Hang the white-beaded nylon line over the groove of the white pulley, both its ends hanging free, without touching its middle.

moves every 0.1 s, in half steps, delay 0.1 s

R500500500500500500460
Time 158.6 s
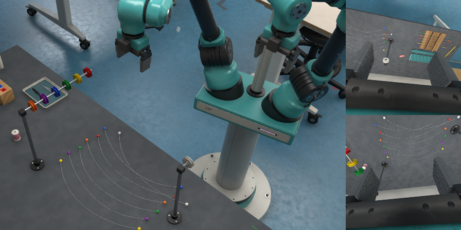C547 R485712508500600500577500436094 L592688488500600501576500435094

R498506502500498500460
R497514505500496500460
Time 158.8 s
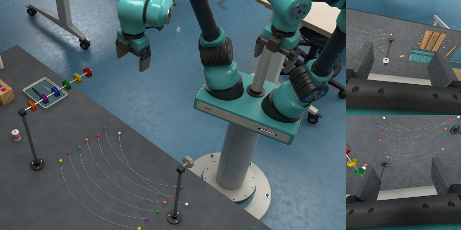C547 R485712508500600500577500436084 L592688488500600501576500435094

R494528509500494500460
R491544516500488500500
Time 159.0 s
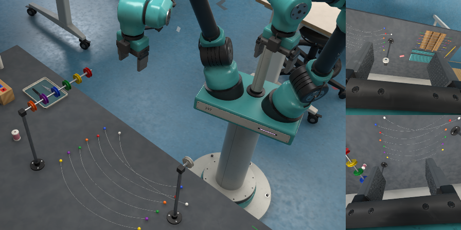C547 R484714509500600500578500437066 L592688488500600501576500435094

R488562523500482500500
R485578527500478500500
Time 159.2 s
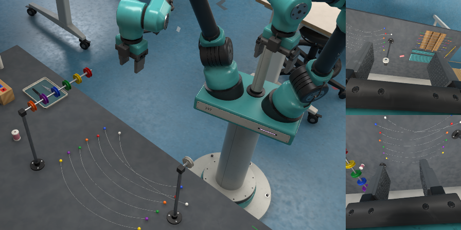C547 R483719511500600500581500442048 L592688488500600501576500435094

R482592532500476500500
R482598534500474500500
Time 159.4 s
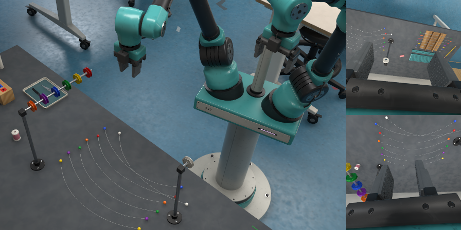C547 R481729514500600500586500449040 L592688488500600501576500435094

R482602534500474500500
R482602532500474500500
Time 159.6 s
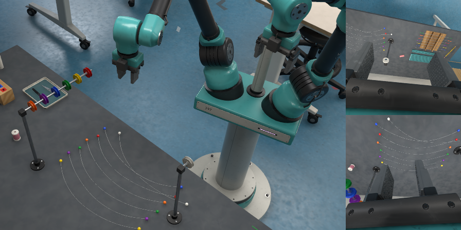C547 R479740518500600500591500458040 L592688488500600501576500435094

R484602532500472500500
R485600529500472500500
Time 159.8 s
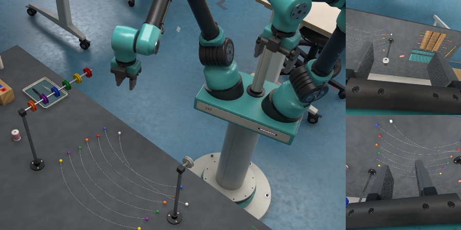C547 R477751521500600500594500467040 L592688488500600501576500435094

R483600530500474500500
R485600527500474500500
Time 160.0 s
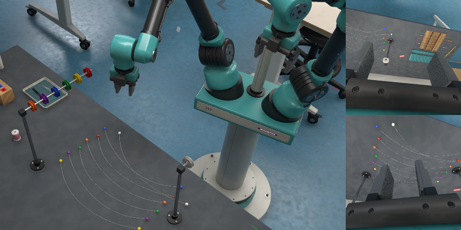C547 R475763524500600500597500477040 L592688488500600501576500435094

R487604527500474500500
R486604525500472500500
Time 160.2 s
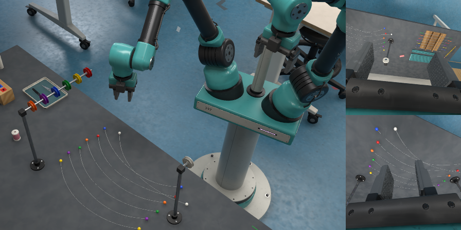C547 R474774527500600500599500487040 L592688488500600501576500435094

R488604523498472500500
R489602518498474500500
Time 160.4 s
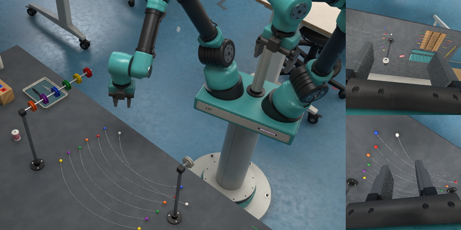C547 R472786530501600500600499498040 L592688488500600501576500435094

R491602516500476502500
R492596514500478502500
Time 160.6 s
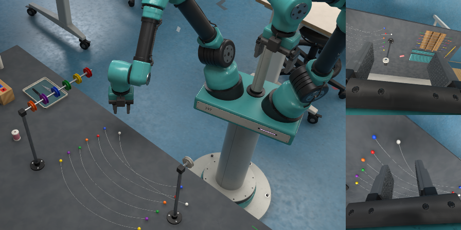C547 R471797532500600500600500508040 L592688488500600501576500435094

R496586509500486500500
R497572507
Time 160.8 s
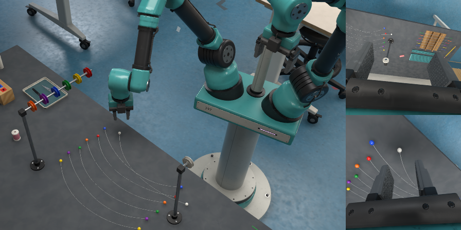C547 R470808533500600500599500515040 L592688488500600501576500435094

R498550502
R500532502
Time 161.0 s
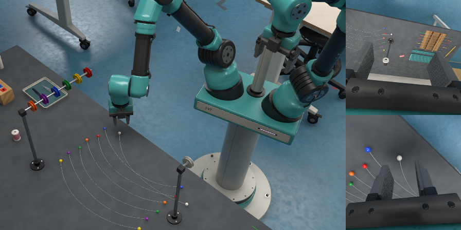C547 R470815534500600500599500516040 L592688488500600501576500435094

R502516500
R500506500
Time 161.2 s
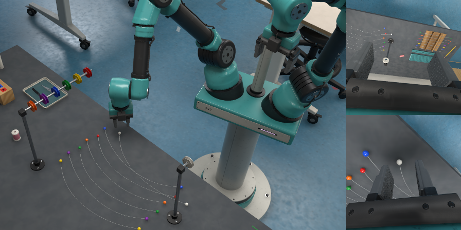C547 R470818534500600500599500516040 L592688488500600501576500435094

hold
hold
R500500500500498500485
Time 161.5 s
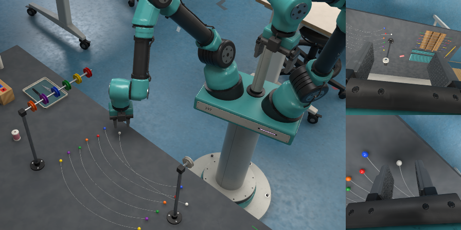C547 R470818534500600500599500516040 L592688488500600501576500435094

R498502498
R497506494
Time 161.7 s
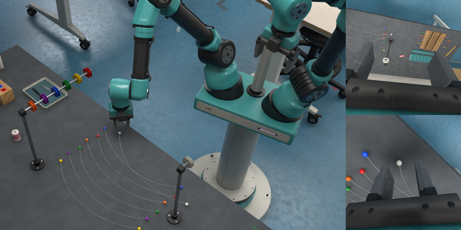C547 R470818534500600500599500517035 L592688488500600501576500435094

R494512491500498500500
R493520487498496500500
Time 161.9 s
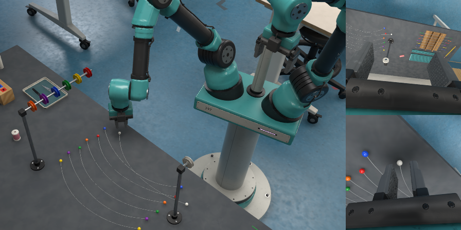C547 R469819533500600500599500517025 L592688488500600501576500435094

R492528487498494500500
R494534489500494500500
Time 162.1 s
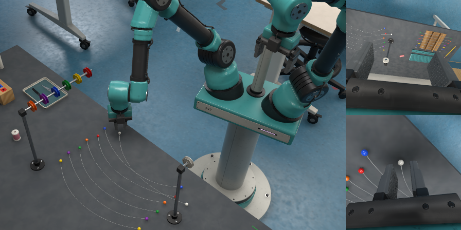C547 R469821532500600500598500518025 L592688488500600501576500435094

R497532493
R499528496
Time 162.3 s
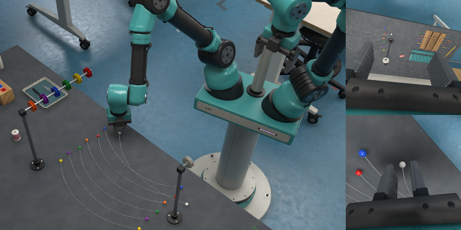C547 R468825531500600500598500521025 L592688488500600501576500435094

R500520500
R500512500
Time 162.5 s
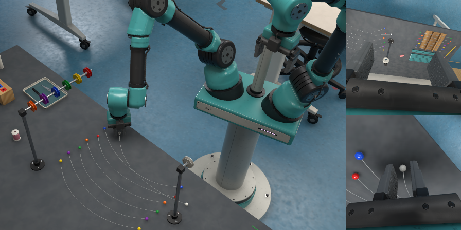C547 R468828530500600500598500521025 L592688488500600501576500435094

hold
hold
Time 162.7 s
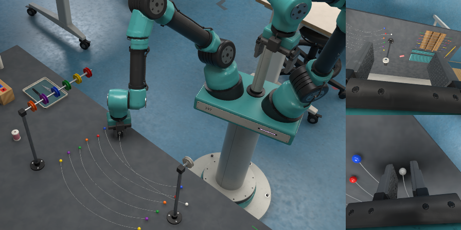C547 R468829530500600500598500521025 L592688488500600501576500435094

R500500500500500500475
hold
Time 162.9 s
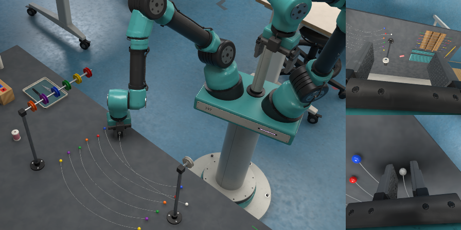C547 R468829530500600500598500521025 L592688488500600501576500435094

hold
hold
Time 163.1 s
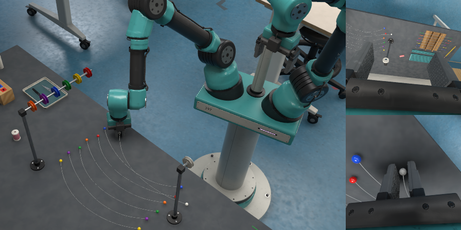C547 R468829530500600500598500521013 L592688488500600501576500435094

hold
hold
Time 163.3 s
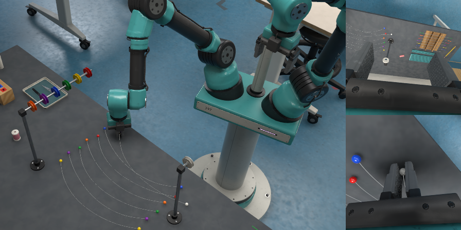C547 R468829530500600500598500521010 L592688488500600501576500435094

R502490500
R504478497
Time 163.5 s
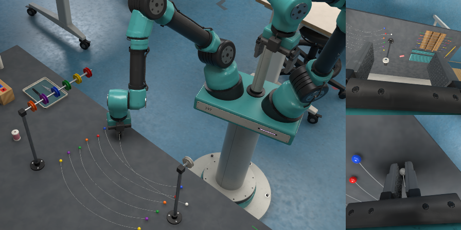C547 R468829530500600500598500521010 L592688488500600501576500435094

R505460495500496500500
R509442492500494500500
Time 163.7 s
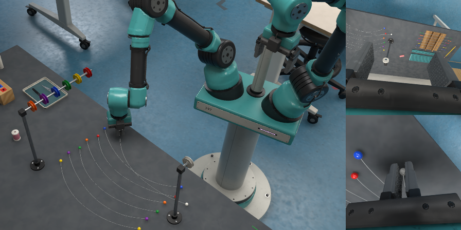C547 R468826530500600500598500521010 L592688488500600501576500435094

R508420490500490500500
R508406490502484500500
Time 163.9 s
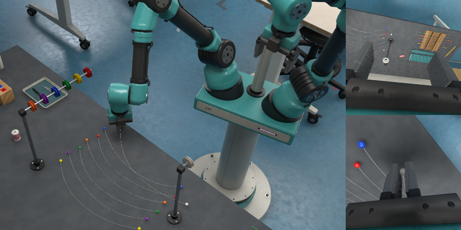C547 R469818529500600500597500524010 L592688488500600501576500435094

R506396491502480500500
R504392491502478500500
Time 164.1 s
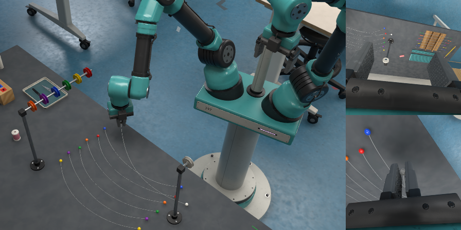C547 R470807528500600500595500531010 L592688488500600501576500435094

R501394494502478500500
R499392494502478502500
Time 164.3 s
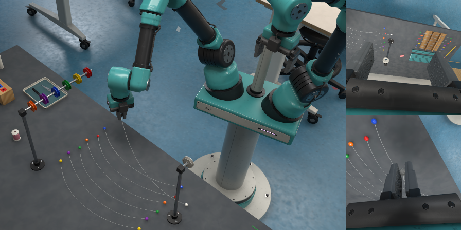C547 R471792527500600500591500541010 L592688488500600501576500435094

R495394495502478502500
R493392495500478500500
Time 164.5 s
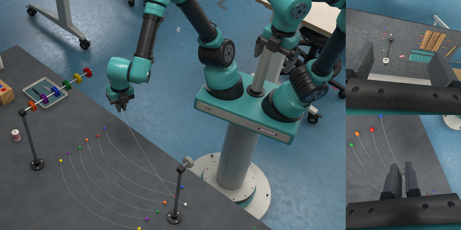C547 R471783526499600501589501546010 L592688488500600501576500435094

R491394496500478500500
R491394494502478502500
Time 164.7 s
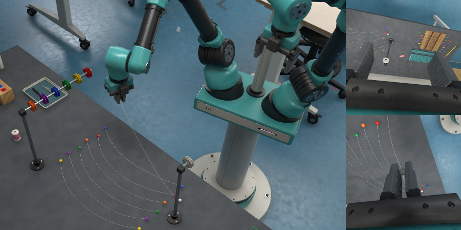C547 R470771526499600501584501554010 L592688488500600501576500435094

R488392492502478502500
R488394490502478500500
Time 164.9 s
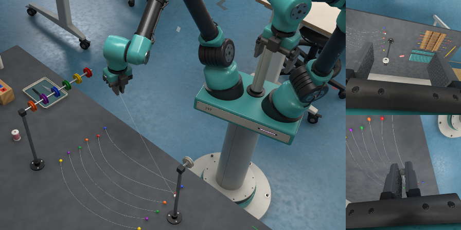C547 R469759525498600501579501561010 L592688488500600501576500435094

R491396485502478500500
R496396478502480502500
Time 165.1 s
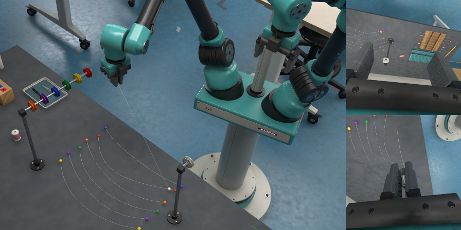C547 R468747524498600502574500567010 L592688488500600501576500435094

R506400468500484502500
R520408457500488500500
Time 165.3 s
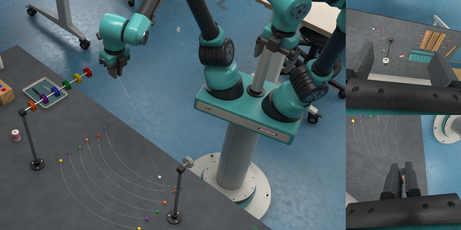C547 R468736522497600502569500572010 L592688488500600501576500435094

R535432451502492500500
R547452446
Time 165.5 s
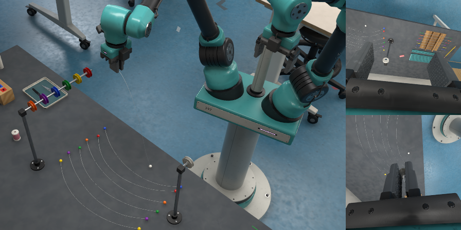C547 R471726517498600502566500575010 L592688488500600501576500435094

R552474453500500500500
R554488461
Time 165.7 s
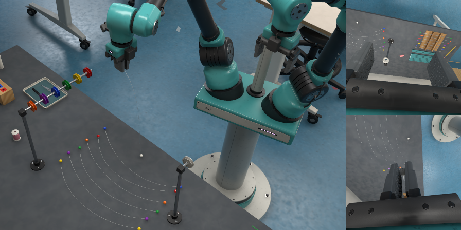C547 R476722512497600502565500576010 L592688488500600501576500435094

R550494474
R546496483
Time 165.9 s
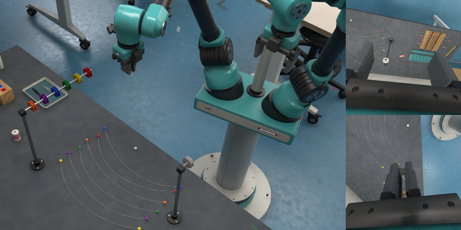C547 R482721508497600502565500576010 L592688488500600501576500435094

R544496486
R550496482
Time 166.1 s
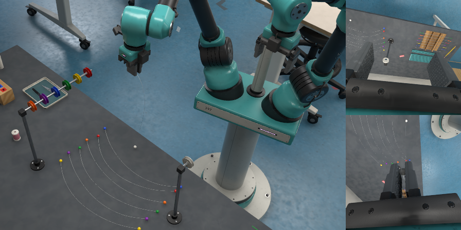C547 R488720506497600502565500576010 L592688488500600501576500435094

R557496479
R562494474
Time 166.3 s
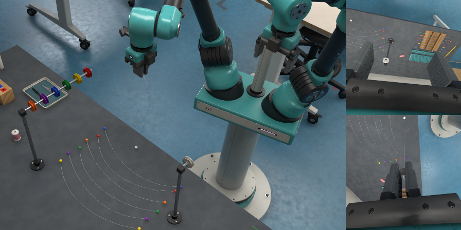C547 R493720504497600502565500576010 L592688488500600501576500435094

R567494467
R574496460
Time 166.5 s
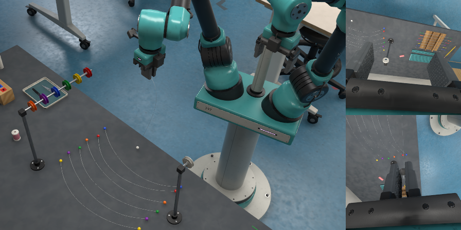C547 R502719500497600502565500576010 L592688488500600501576500435094

R577496453
R581496444
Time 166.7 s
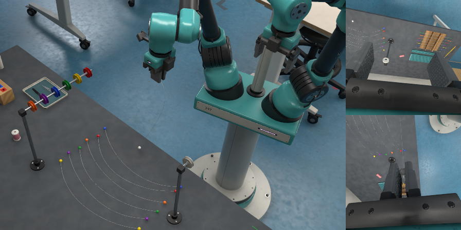C547 R508719497497600502565500576010 L592688488500600501576500435094

R578496438
R577498433
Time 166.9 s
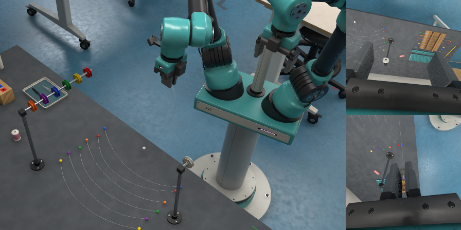C547 R517718490497600502565500576010 L592688488500600501576500435094

R570498430
R567498424
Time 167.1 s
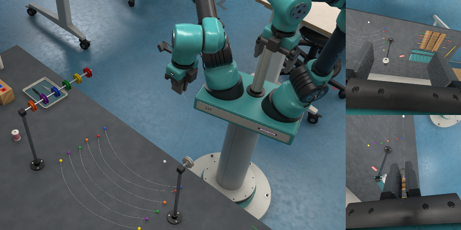C547 R527718481497600502565500576010 L592688488500600501576500435094

R555498423
R544498422
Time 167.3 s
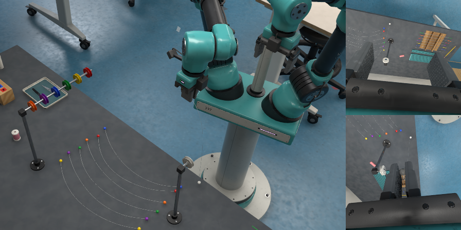C547 R533718472497600502565500576010 L592688488500600500576500435094

R530500423
R516500426
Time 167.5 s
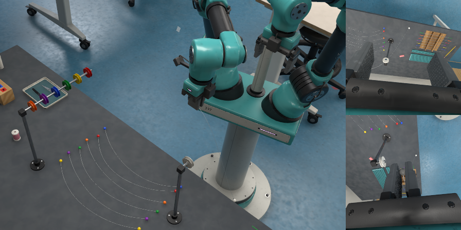C547 R536717466498600502565500576010 L592688488500600500576500435094

R498502435
R487502441
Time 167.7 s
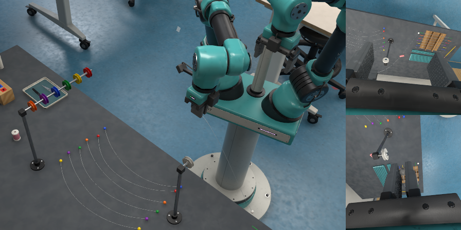C547 R538717458498600502565500576010 L592688488500600500576500435094

R477500453
R475500464
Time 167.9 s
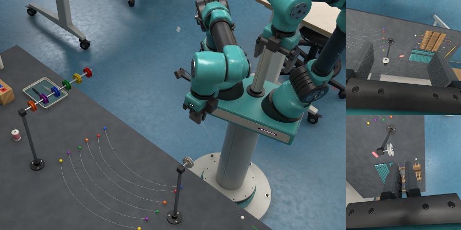C547 R536718452498600502565500576010 L592688488500600500576500435094

R477500476
R480502481
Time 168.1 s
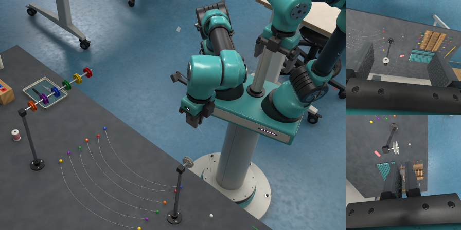C547 R533717449498600502565500576010 L592688488500600501576500435094

R486500488
R491500494
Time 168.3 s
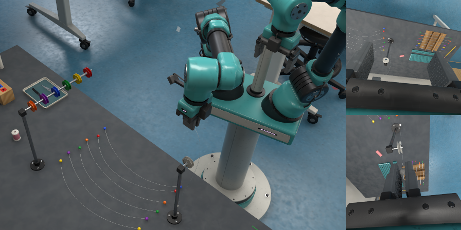C547 R531718447498600502565500576010 L592688488500600501576500435094

hold
hold
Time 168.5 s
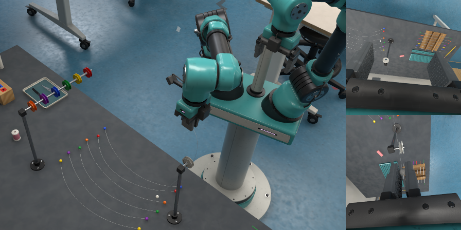C547 R530717447498600502565500576010 L592688488500600501576500435094

hold
hold
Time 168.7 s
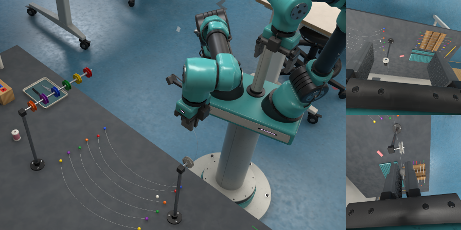C547 R530718447498600502565500576010 L592688488500600501576500435094

hold
hold
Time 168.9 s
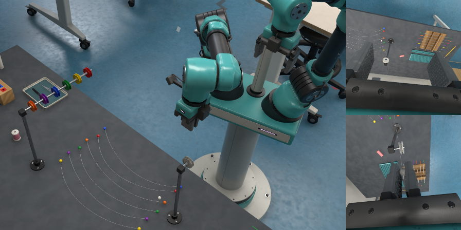C547 R530718447498600502565500576010 L592688488500600501576500435094

hold
hold
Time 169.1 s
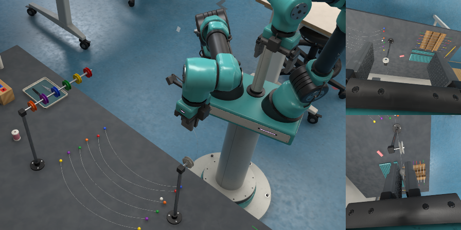C547 R530718447498600502565500576010 L592688488500600501576500435094

hold
hold
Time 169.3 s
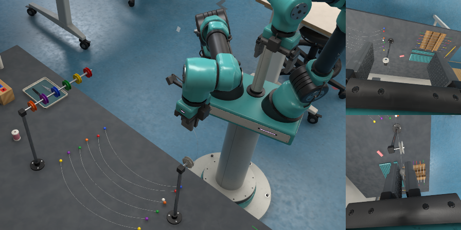C547 R530718447498600502565500576010 L592688488500600501576500435094

hold
hold
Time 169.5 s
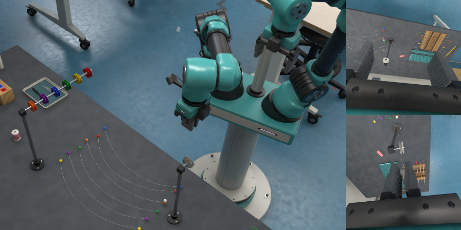C547 R530718447498600502565500576010 L592688488500600501576500435094

hold
hold
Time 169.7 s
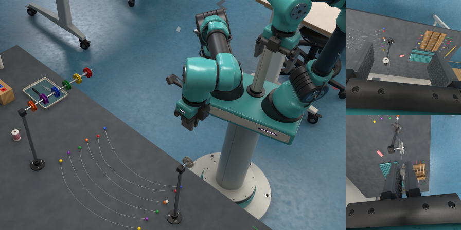C547 R530718447498600502565500576010 L592688488500600501576500435094

hold
hold
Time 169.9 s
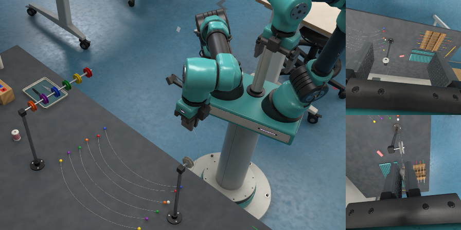C547 R530718447498600502565500576010 L592688488500600501576500435094

hold
hold
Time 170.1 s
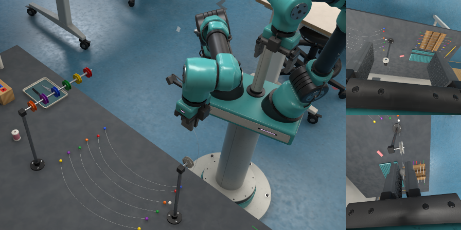C547 R530718447498600502565500576010 L592688488500600501576500435094

hold
hold
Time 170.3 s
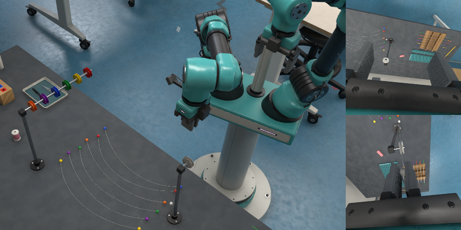C547 R530718447498600502565500576010 L592688488500600501576500435094

hold
hold
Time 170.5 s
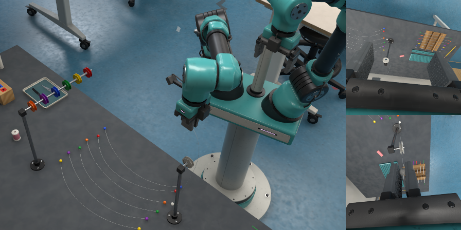C547 R530718447498600502565500576010 L592688488500600501576500435094

hold
hold
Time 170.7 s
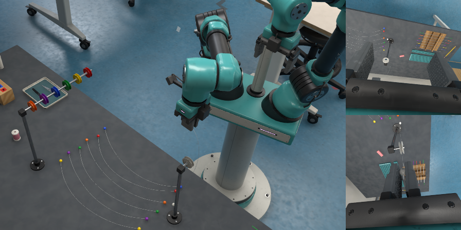C547 R530718447498600502565500576010 L592688488500600501576500435094

hold
hold
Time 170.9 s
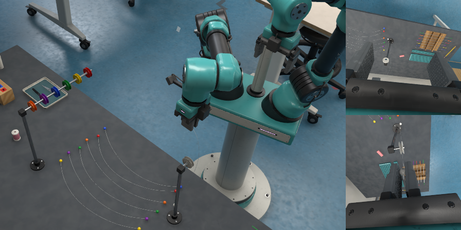C547 R530718447498600502565500576010 L592688488500600501576500435094

hold
hold
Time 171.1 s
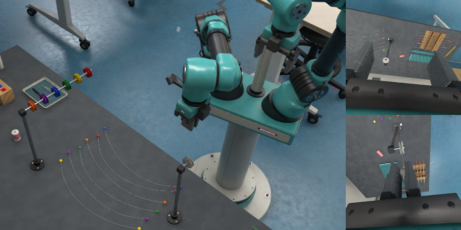C547 R530718447498600502565500576010 L592688488500600501576500435094

hold
hold
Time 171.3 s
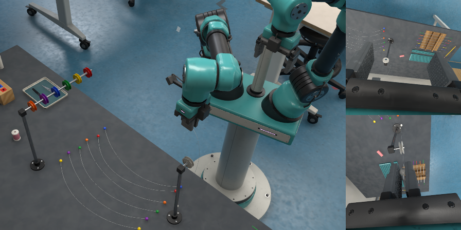C547 R530718447498600502565500576010 L592688488500600501576500435094

hold
hold
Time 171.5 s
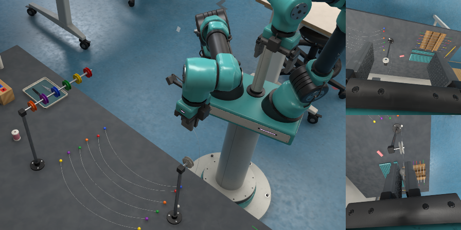C547 R530718447498600502565500576010 L592688488500600501576500435094

hold
hold
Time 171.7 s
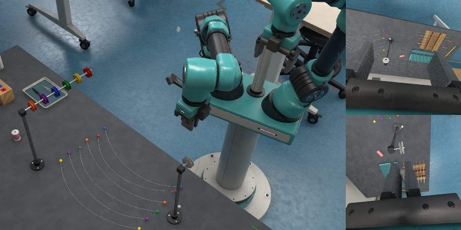C547 R530718447498600502565500576010 L592688488500600501576500435094

hold
hold
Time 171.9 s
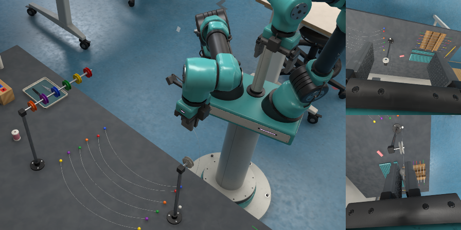C547 R530718447498600502565500576010 L592688488500600501576500435094

hold
hold
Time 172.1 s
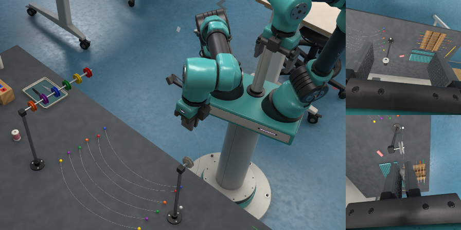C547 R530718447498600502565500576010 L592688488500600501576500435094

hold
hold
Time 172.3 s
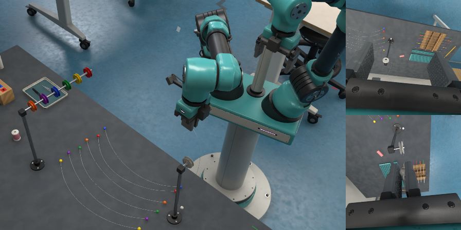C547 R530718447498600502565500576010 L592688488500600501576500435094

hold
hold
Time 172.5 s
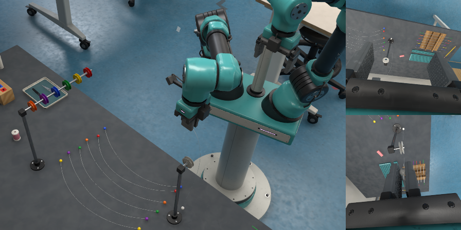C547 R530718447498600502565500576010 L592688488500600501576500435094

hold
hold
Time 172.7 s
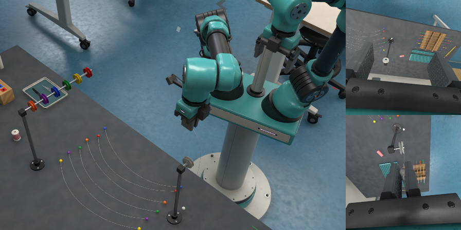C547 R530718447498600502565500576010 L592688488500600501576500435094

hold
hold
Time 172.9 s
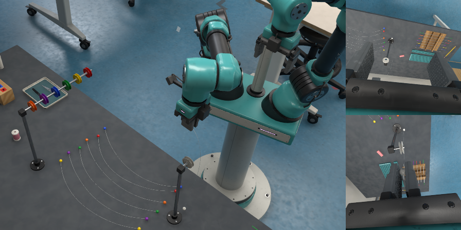C547 R530718447498600502565500576010 L592688488500600501576500435094

hold
hold
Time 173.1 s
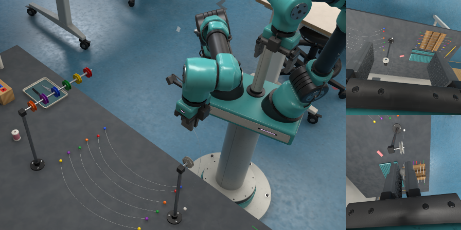C547 R530718447498600502565500576010 L592688488500600501576500435094

hold
hold
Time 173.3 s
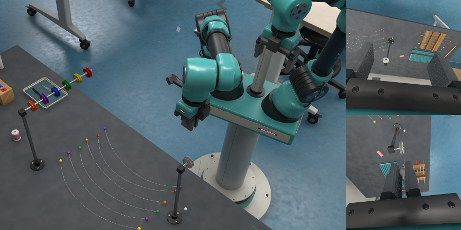C547 R530718447498600502565500576010 L592688488500600501576500435094

hold
hold
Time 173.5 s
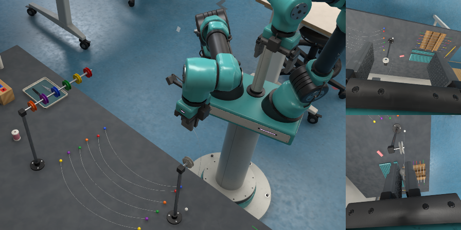C547 R530718447498600502565500576010 L592688488500600501576500435094

hold
hold
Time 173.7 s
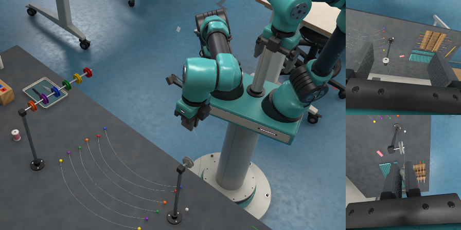C547 R530718447498600502565500576010 L592688488500600501576500435094

hold
hold
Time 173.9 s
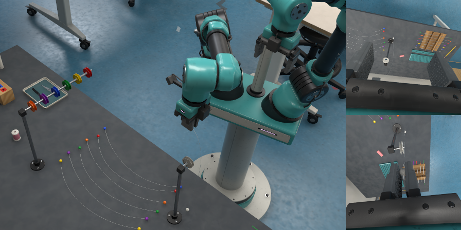C547 R530718447498600502565500576010 L592688488500600501576500435094

hold
hold
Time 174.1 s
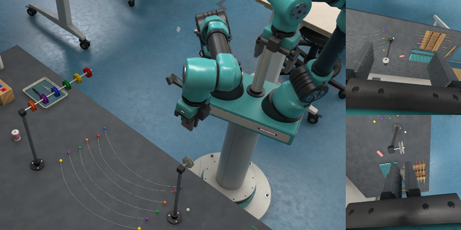C547 R530718447498600502565500576010 L592688488500600501576500435094

hold
hold
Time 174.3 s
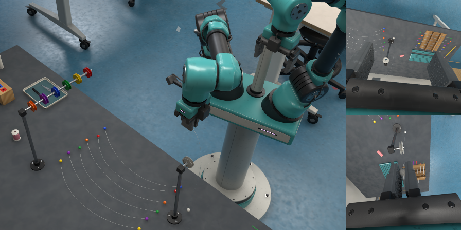C547 R530718447498600502565500576010 L592688488500600501576500435094

hold
hold
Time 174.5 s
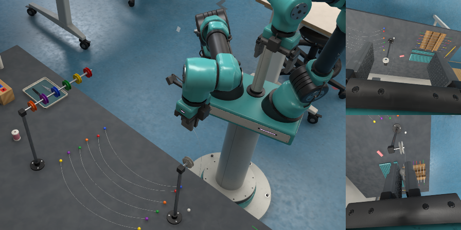C547 R530718447498600502565500576010 L592688488500600501576500435094

hold
hold
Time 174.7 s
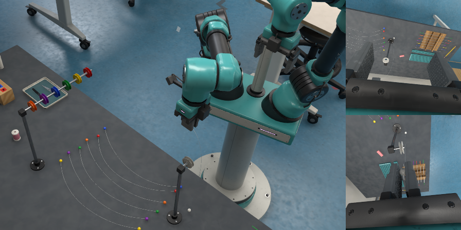C547 R530718447498600502565500576010 L592688488500600501576500435094

hold
hold
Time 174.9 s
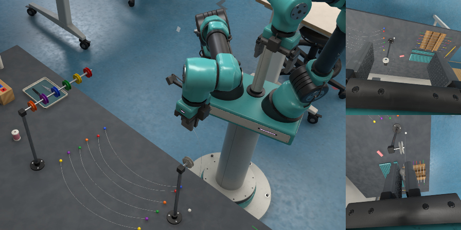C547 R530718447498600502565500576010 L592688488500600501576500435094

hold
hold
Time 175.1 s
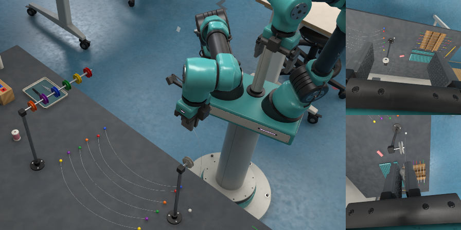C547 R530718447498600502565500576010 L592688488500600501576500435094

hold
hold
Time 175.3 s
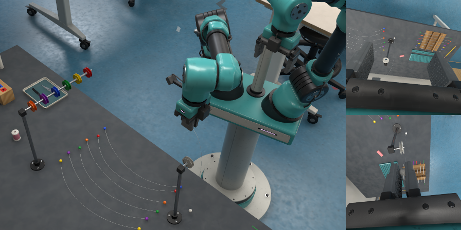C547 R530718447498600502565500576010 L592688488500600501576500435094

hold
hold
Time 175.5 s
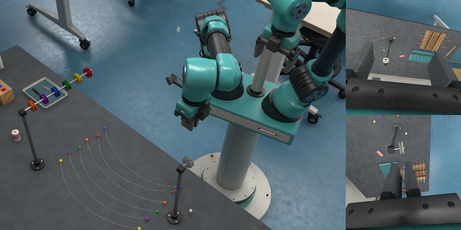C547 R530718447498600502565500576010 L592688488500600501576500435094

hold
hold
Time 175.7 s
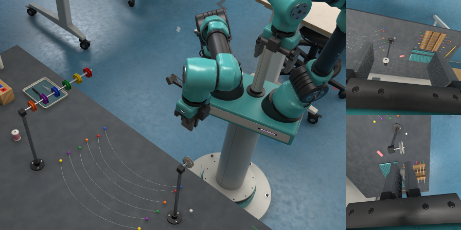C547 R530718447498600502565500576010 L592688488500600501576500435094

hold
hold
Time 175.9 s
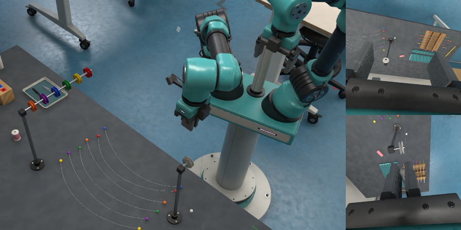C547 R530718447498600502565500576010 L592688488500600501576500435094

hold
hold
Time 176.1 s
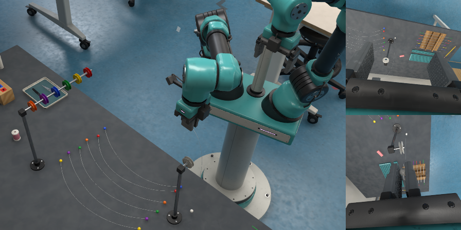C547 R530718447498600502565500576010 L592688488500600501576500435094

hold
hold
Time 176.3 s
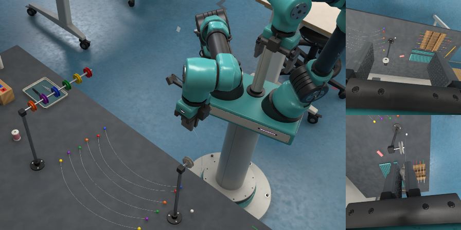C547 R530718447498600502565500576010 L592688488500600501576500435094

hold
hold
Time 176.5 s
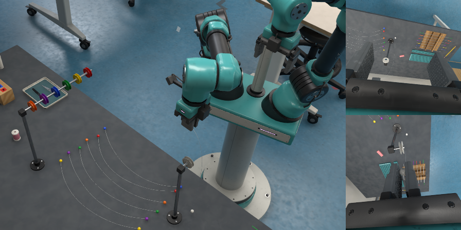C547 R530718447498600502565500576010 L592688488500600501576500435094

hold
hold
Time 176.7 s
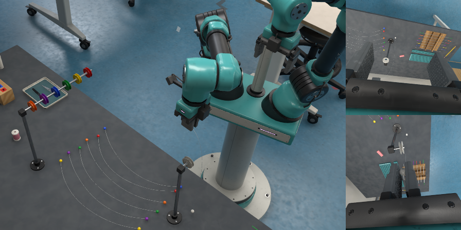C547 R530718447498600502565500576010 L592688488500600501576500435094

hold
hold
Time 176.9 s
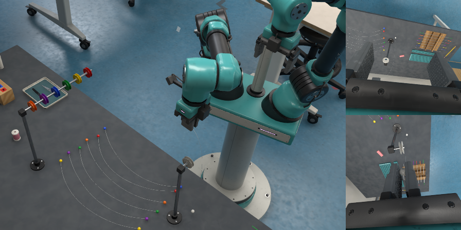C547 R530718447498600502565500576010 L592688488500600501576500435094

hold
hold
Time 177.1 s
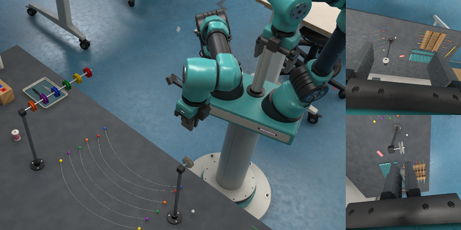C547 R530718447498600502565500576010 L592688488500600501576500435094

hold
hold
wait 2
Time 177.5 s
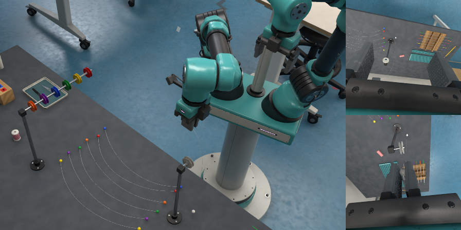C547 R530718447498600502565500576010 L592688488500600501576500435094

hold
hold
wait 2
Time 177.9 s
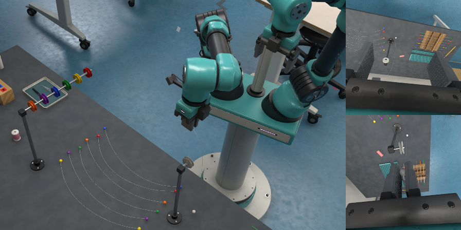C547 R530718447498600502565500576010 L592688488500600501576500435094

hold
hold
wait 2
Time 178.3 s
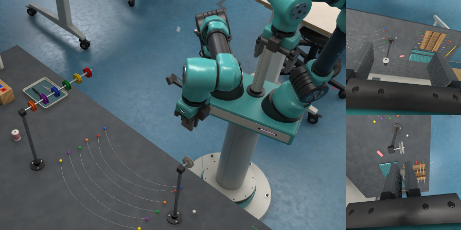C547 R530718447498600502565500576010 L592688488500600501576500435094

hold
R494500499
R488500500
R480502504495500497500
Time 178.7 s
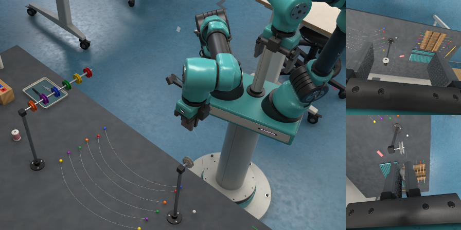C547 R530717447498600502565500576010 L592688488500600501576500435094

R477502508493502493500
R474502513492502489500
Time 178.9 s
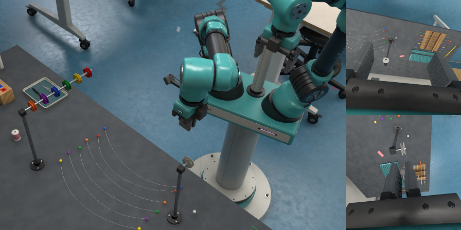C547 R528718447498600501565500576010 L592688488500600501576500435094

R479504516492500489500
R477506521492500491500
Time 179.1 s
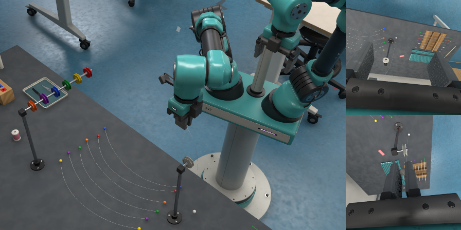C547 R525718448502600498566500575010 L592688488500600501576500435094

R477508521493500493500
R475512521495500493500
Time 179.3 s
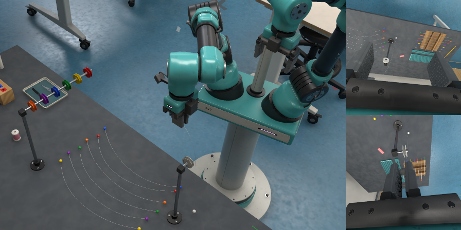C547 R523719450505600495566500575010 L592688488500600501576500435094

R476516523494500491500
R468528526492500489500
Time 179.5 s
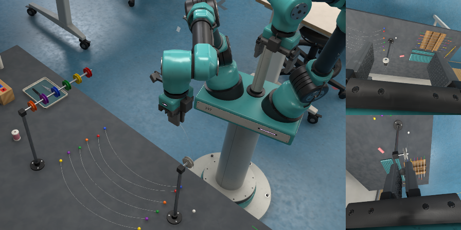C547 R520720453508599493566500575010 L592688488500600501576500435094

R467536531490500488500
R464554533487500486500
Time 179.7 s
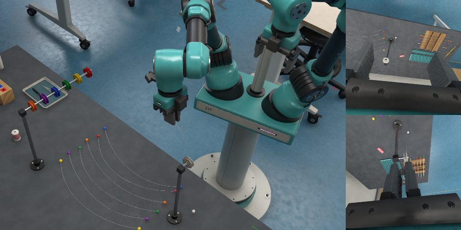C547 R517723455512599490566500575010 L592688488500600501576500435094

R466566533485500485500
R469578528484500483500
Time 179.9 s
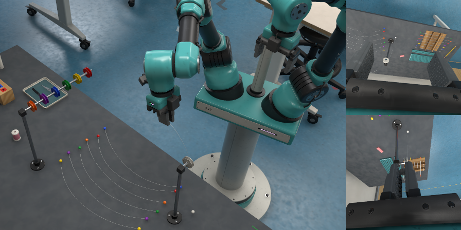C547 R513728459517597485566500576010 L592688488500600501576500435094

R474584525484500481500
R479590520482500479500
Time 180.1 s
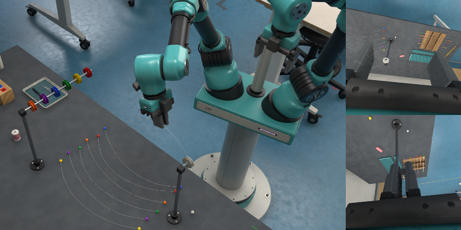C547 R509737462523595479565500576010 L592688488500600501576500435094

R487590515482500479500
R493592507481502477500
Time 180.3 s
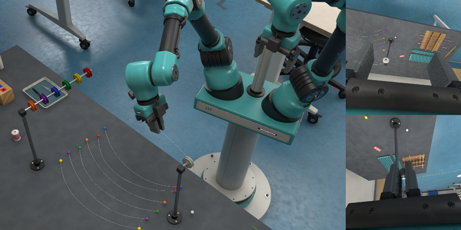C547 R507747464531591473565500576010 L592688488500600501576500435094

R498590502481502477500
R502594500481500477500
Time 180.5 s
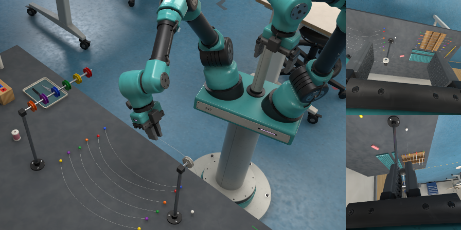C547 R506757465538586467566500575010 L592688488500600501576500435094

R507594497479500477500
R513592492482500479500
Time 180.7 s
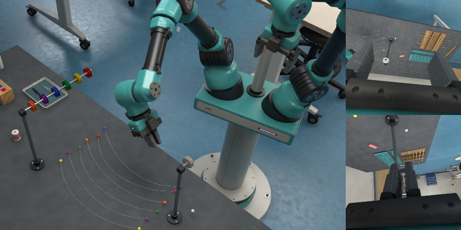C547 R506767465546580461566500575010 L592688488500600501576500435094

R517590484482500481500
R525584479484500481500
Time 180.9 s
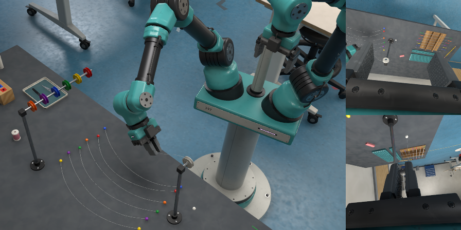C547 R508778464552573455566500575010 L592688488500600501576500435094

R530580476484500483500
R530566474487500486500
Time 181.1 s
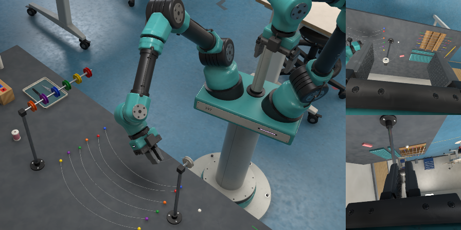C547 R510787461557566450566500575010 L592688488500600501576500435094

R528556476490500488500
R525542479492500491500
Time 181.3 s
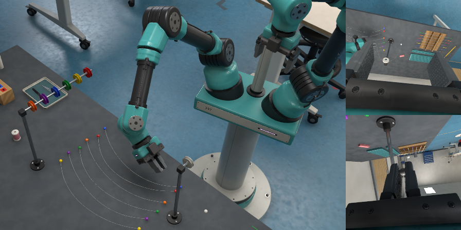C547 R514796458561559447566500575010 L592688488500600501576500435094

R519534484495500493500
R512520490497500494500
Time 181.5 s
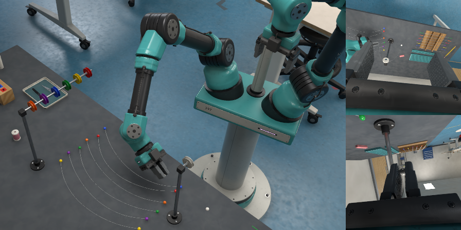C547 R516800456562556445566500575010 L592688488500600501576500435094

R509514492497500496500
hold
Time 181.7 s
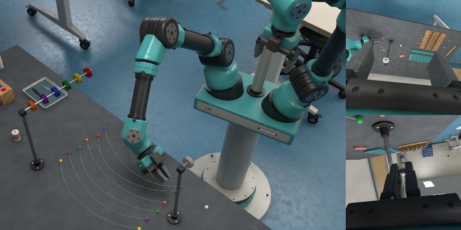C547 R518802455564554445566500575010 L592688488500600501576500435094

R500502500
hold
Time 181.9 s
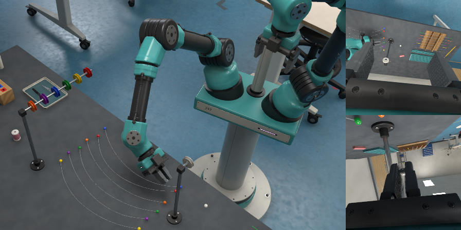C547 R518803454564553444566500575010 L592688488500600501576500435094

hold
hold
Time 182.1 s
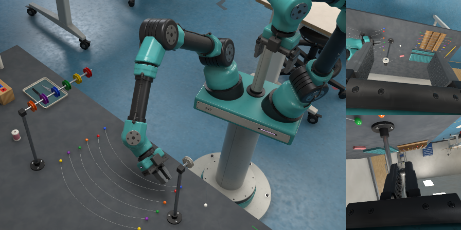C547 R518803454564553444566500575010 L592688488500600501576500435094

hold
hold
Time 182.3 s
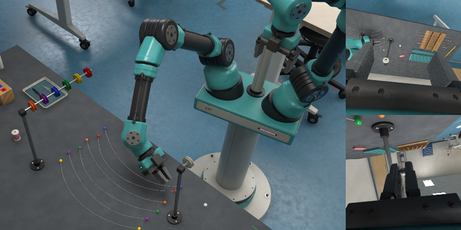C547 R518803454564553444566500575010 L592688488500600501576500435094

hold
hold
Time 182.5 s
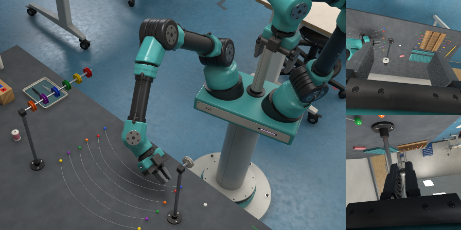C547 R518803454564553444566500575010 L592688488500600501576500435094

hold
hold
hold
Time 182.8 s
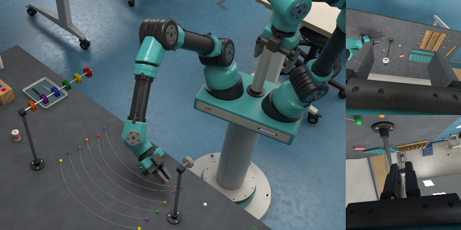C547 R518803454564553444566500575010 L592688488500600501576500435094

hold
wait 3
R500500500500500500535
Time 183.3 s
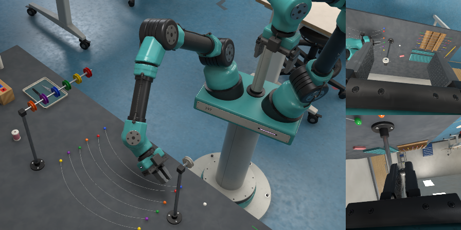C547 R518803454564553444566500575010 L592688488500600501576500435094

hold
hold
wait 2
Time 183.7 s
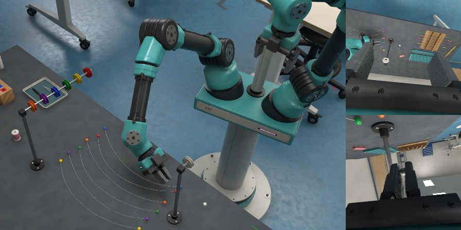C547 R518803454564553444566500575014 L592688488500600501576500435094

hold
hold
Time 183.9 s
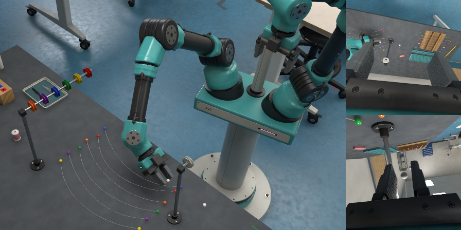C547 R518803454564553444566500575032 L592688488500600501576500435094

hold
hold
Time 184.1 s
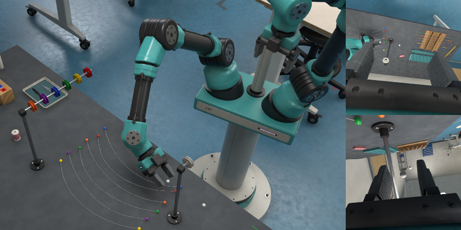C547 R518803454564553444566500575045 L592688488500600501576500435094

R496498503
R493496507
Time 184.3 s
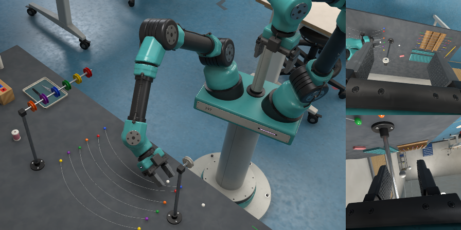C547 R518803454564553444566500575045 L592688488500600501576500435094

R483492516
R472486522
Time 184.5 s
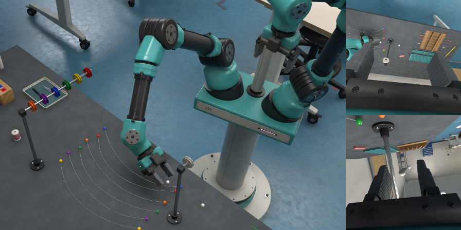C547 R517803455564553444566500575045 L592688488500600501576500435094

R461474530
R454462537
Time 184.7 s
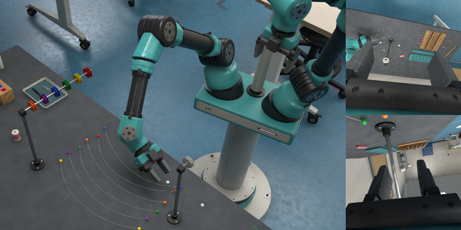C547 R513801458564553444566500575045 L592688488500600501576500435094

R446450539
R446438537
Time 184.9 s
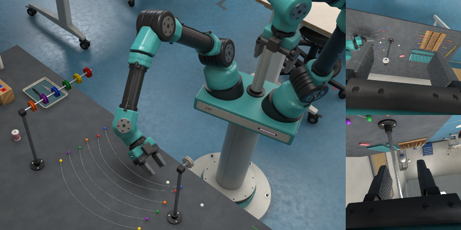C547 R506794464564553444566500575045 L592688488500600501576500435094

R449432532
R456434527
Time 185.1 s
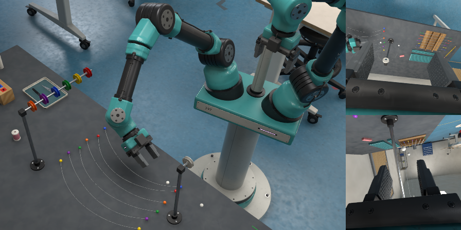C547 R502788467564553444566501575045 L592688488500600501576500435094

R467442518
R472448513
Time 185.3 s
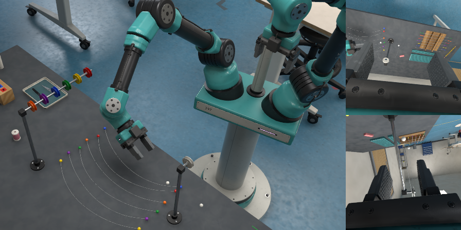C547 R498781469564553444566500575045 L592688488500600501576500435094

R481466508
R489478504
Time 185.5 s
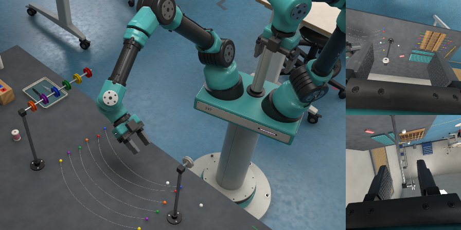C547 R495776471564553444566500575045 L592688488500600501576500435094

R494488503
hold
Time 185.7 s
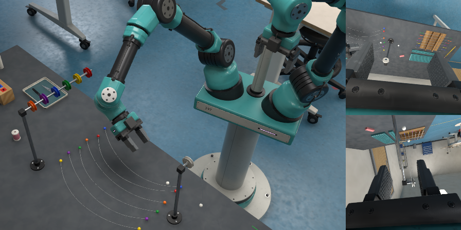C547 R494775471564553444566500575045 L592688488500600501576500435094

hold
hold
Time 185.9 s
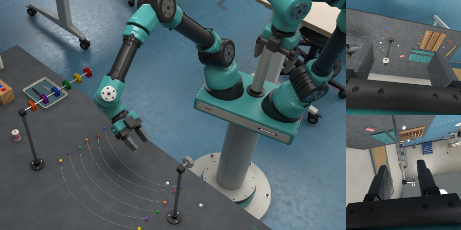C547 R494774471564553444566500575045 L592688488500600501576500435094

hold
hold
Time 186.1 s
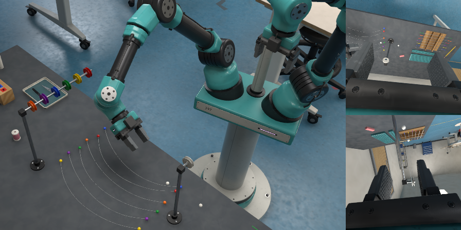C547 R494774471564553444566500575045 L592688488500600501576500435094

hold
hold
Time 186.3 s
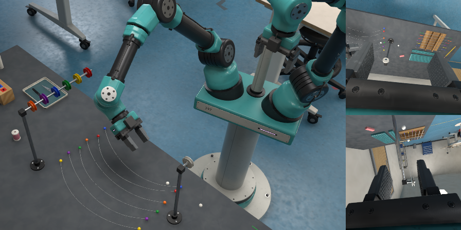C547 R494774471564553444566500575045 L592688488500600501576500435094

hold
hold
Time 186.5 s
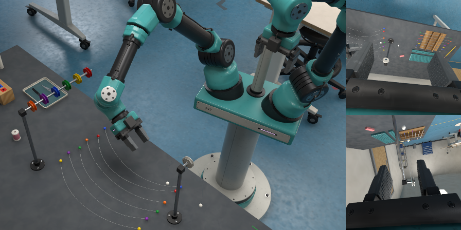C547 R494774471564553444566500575045 L592688488500600501576500435094

done
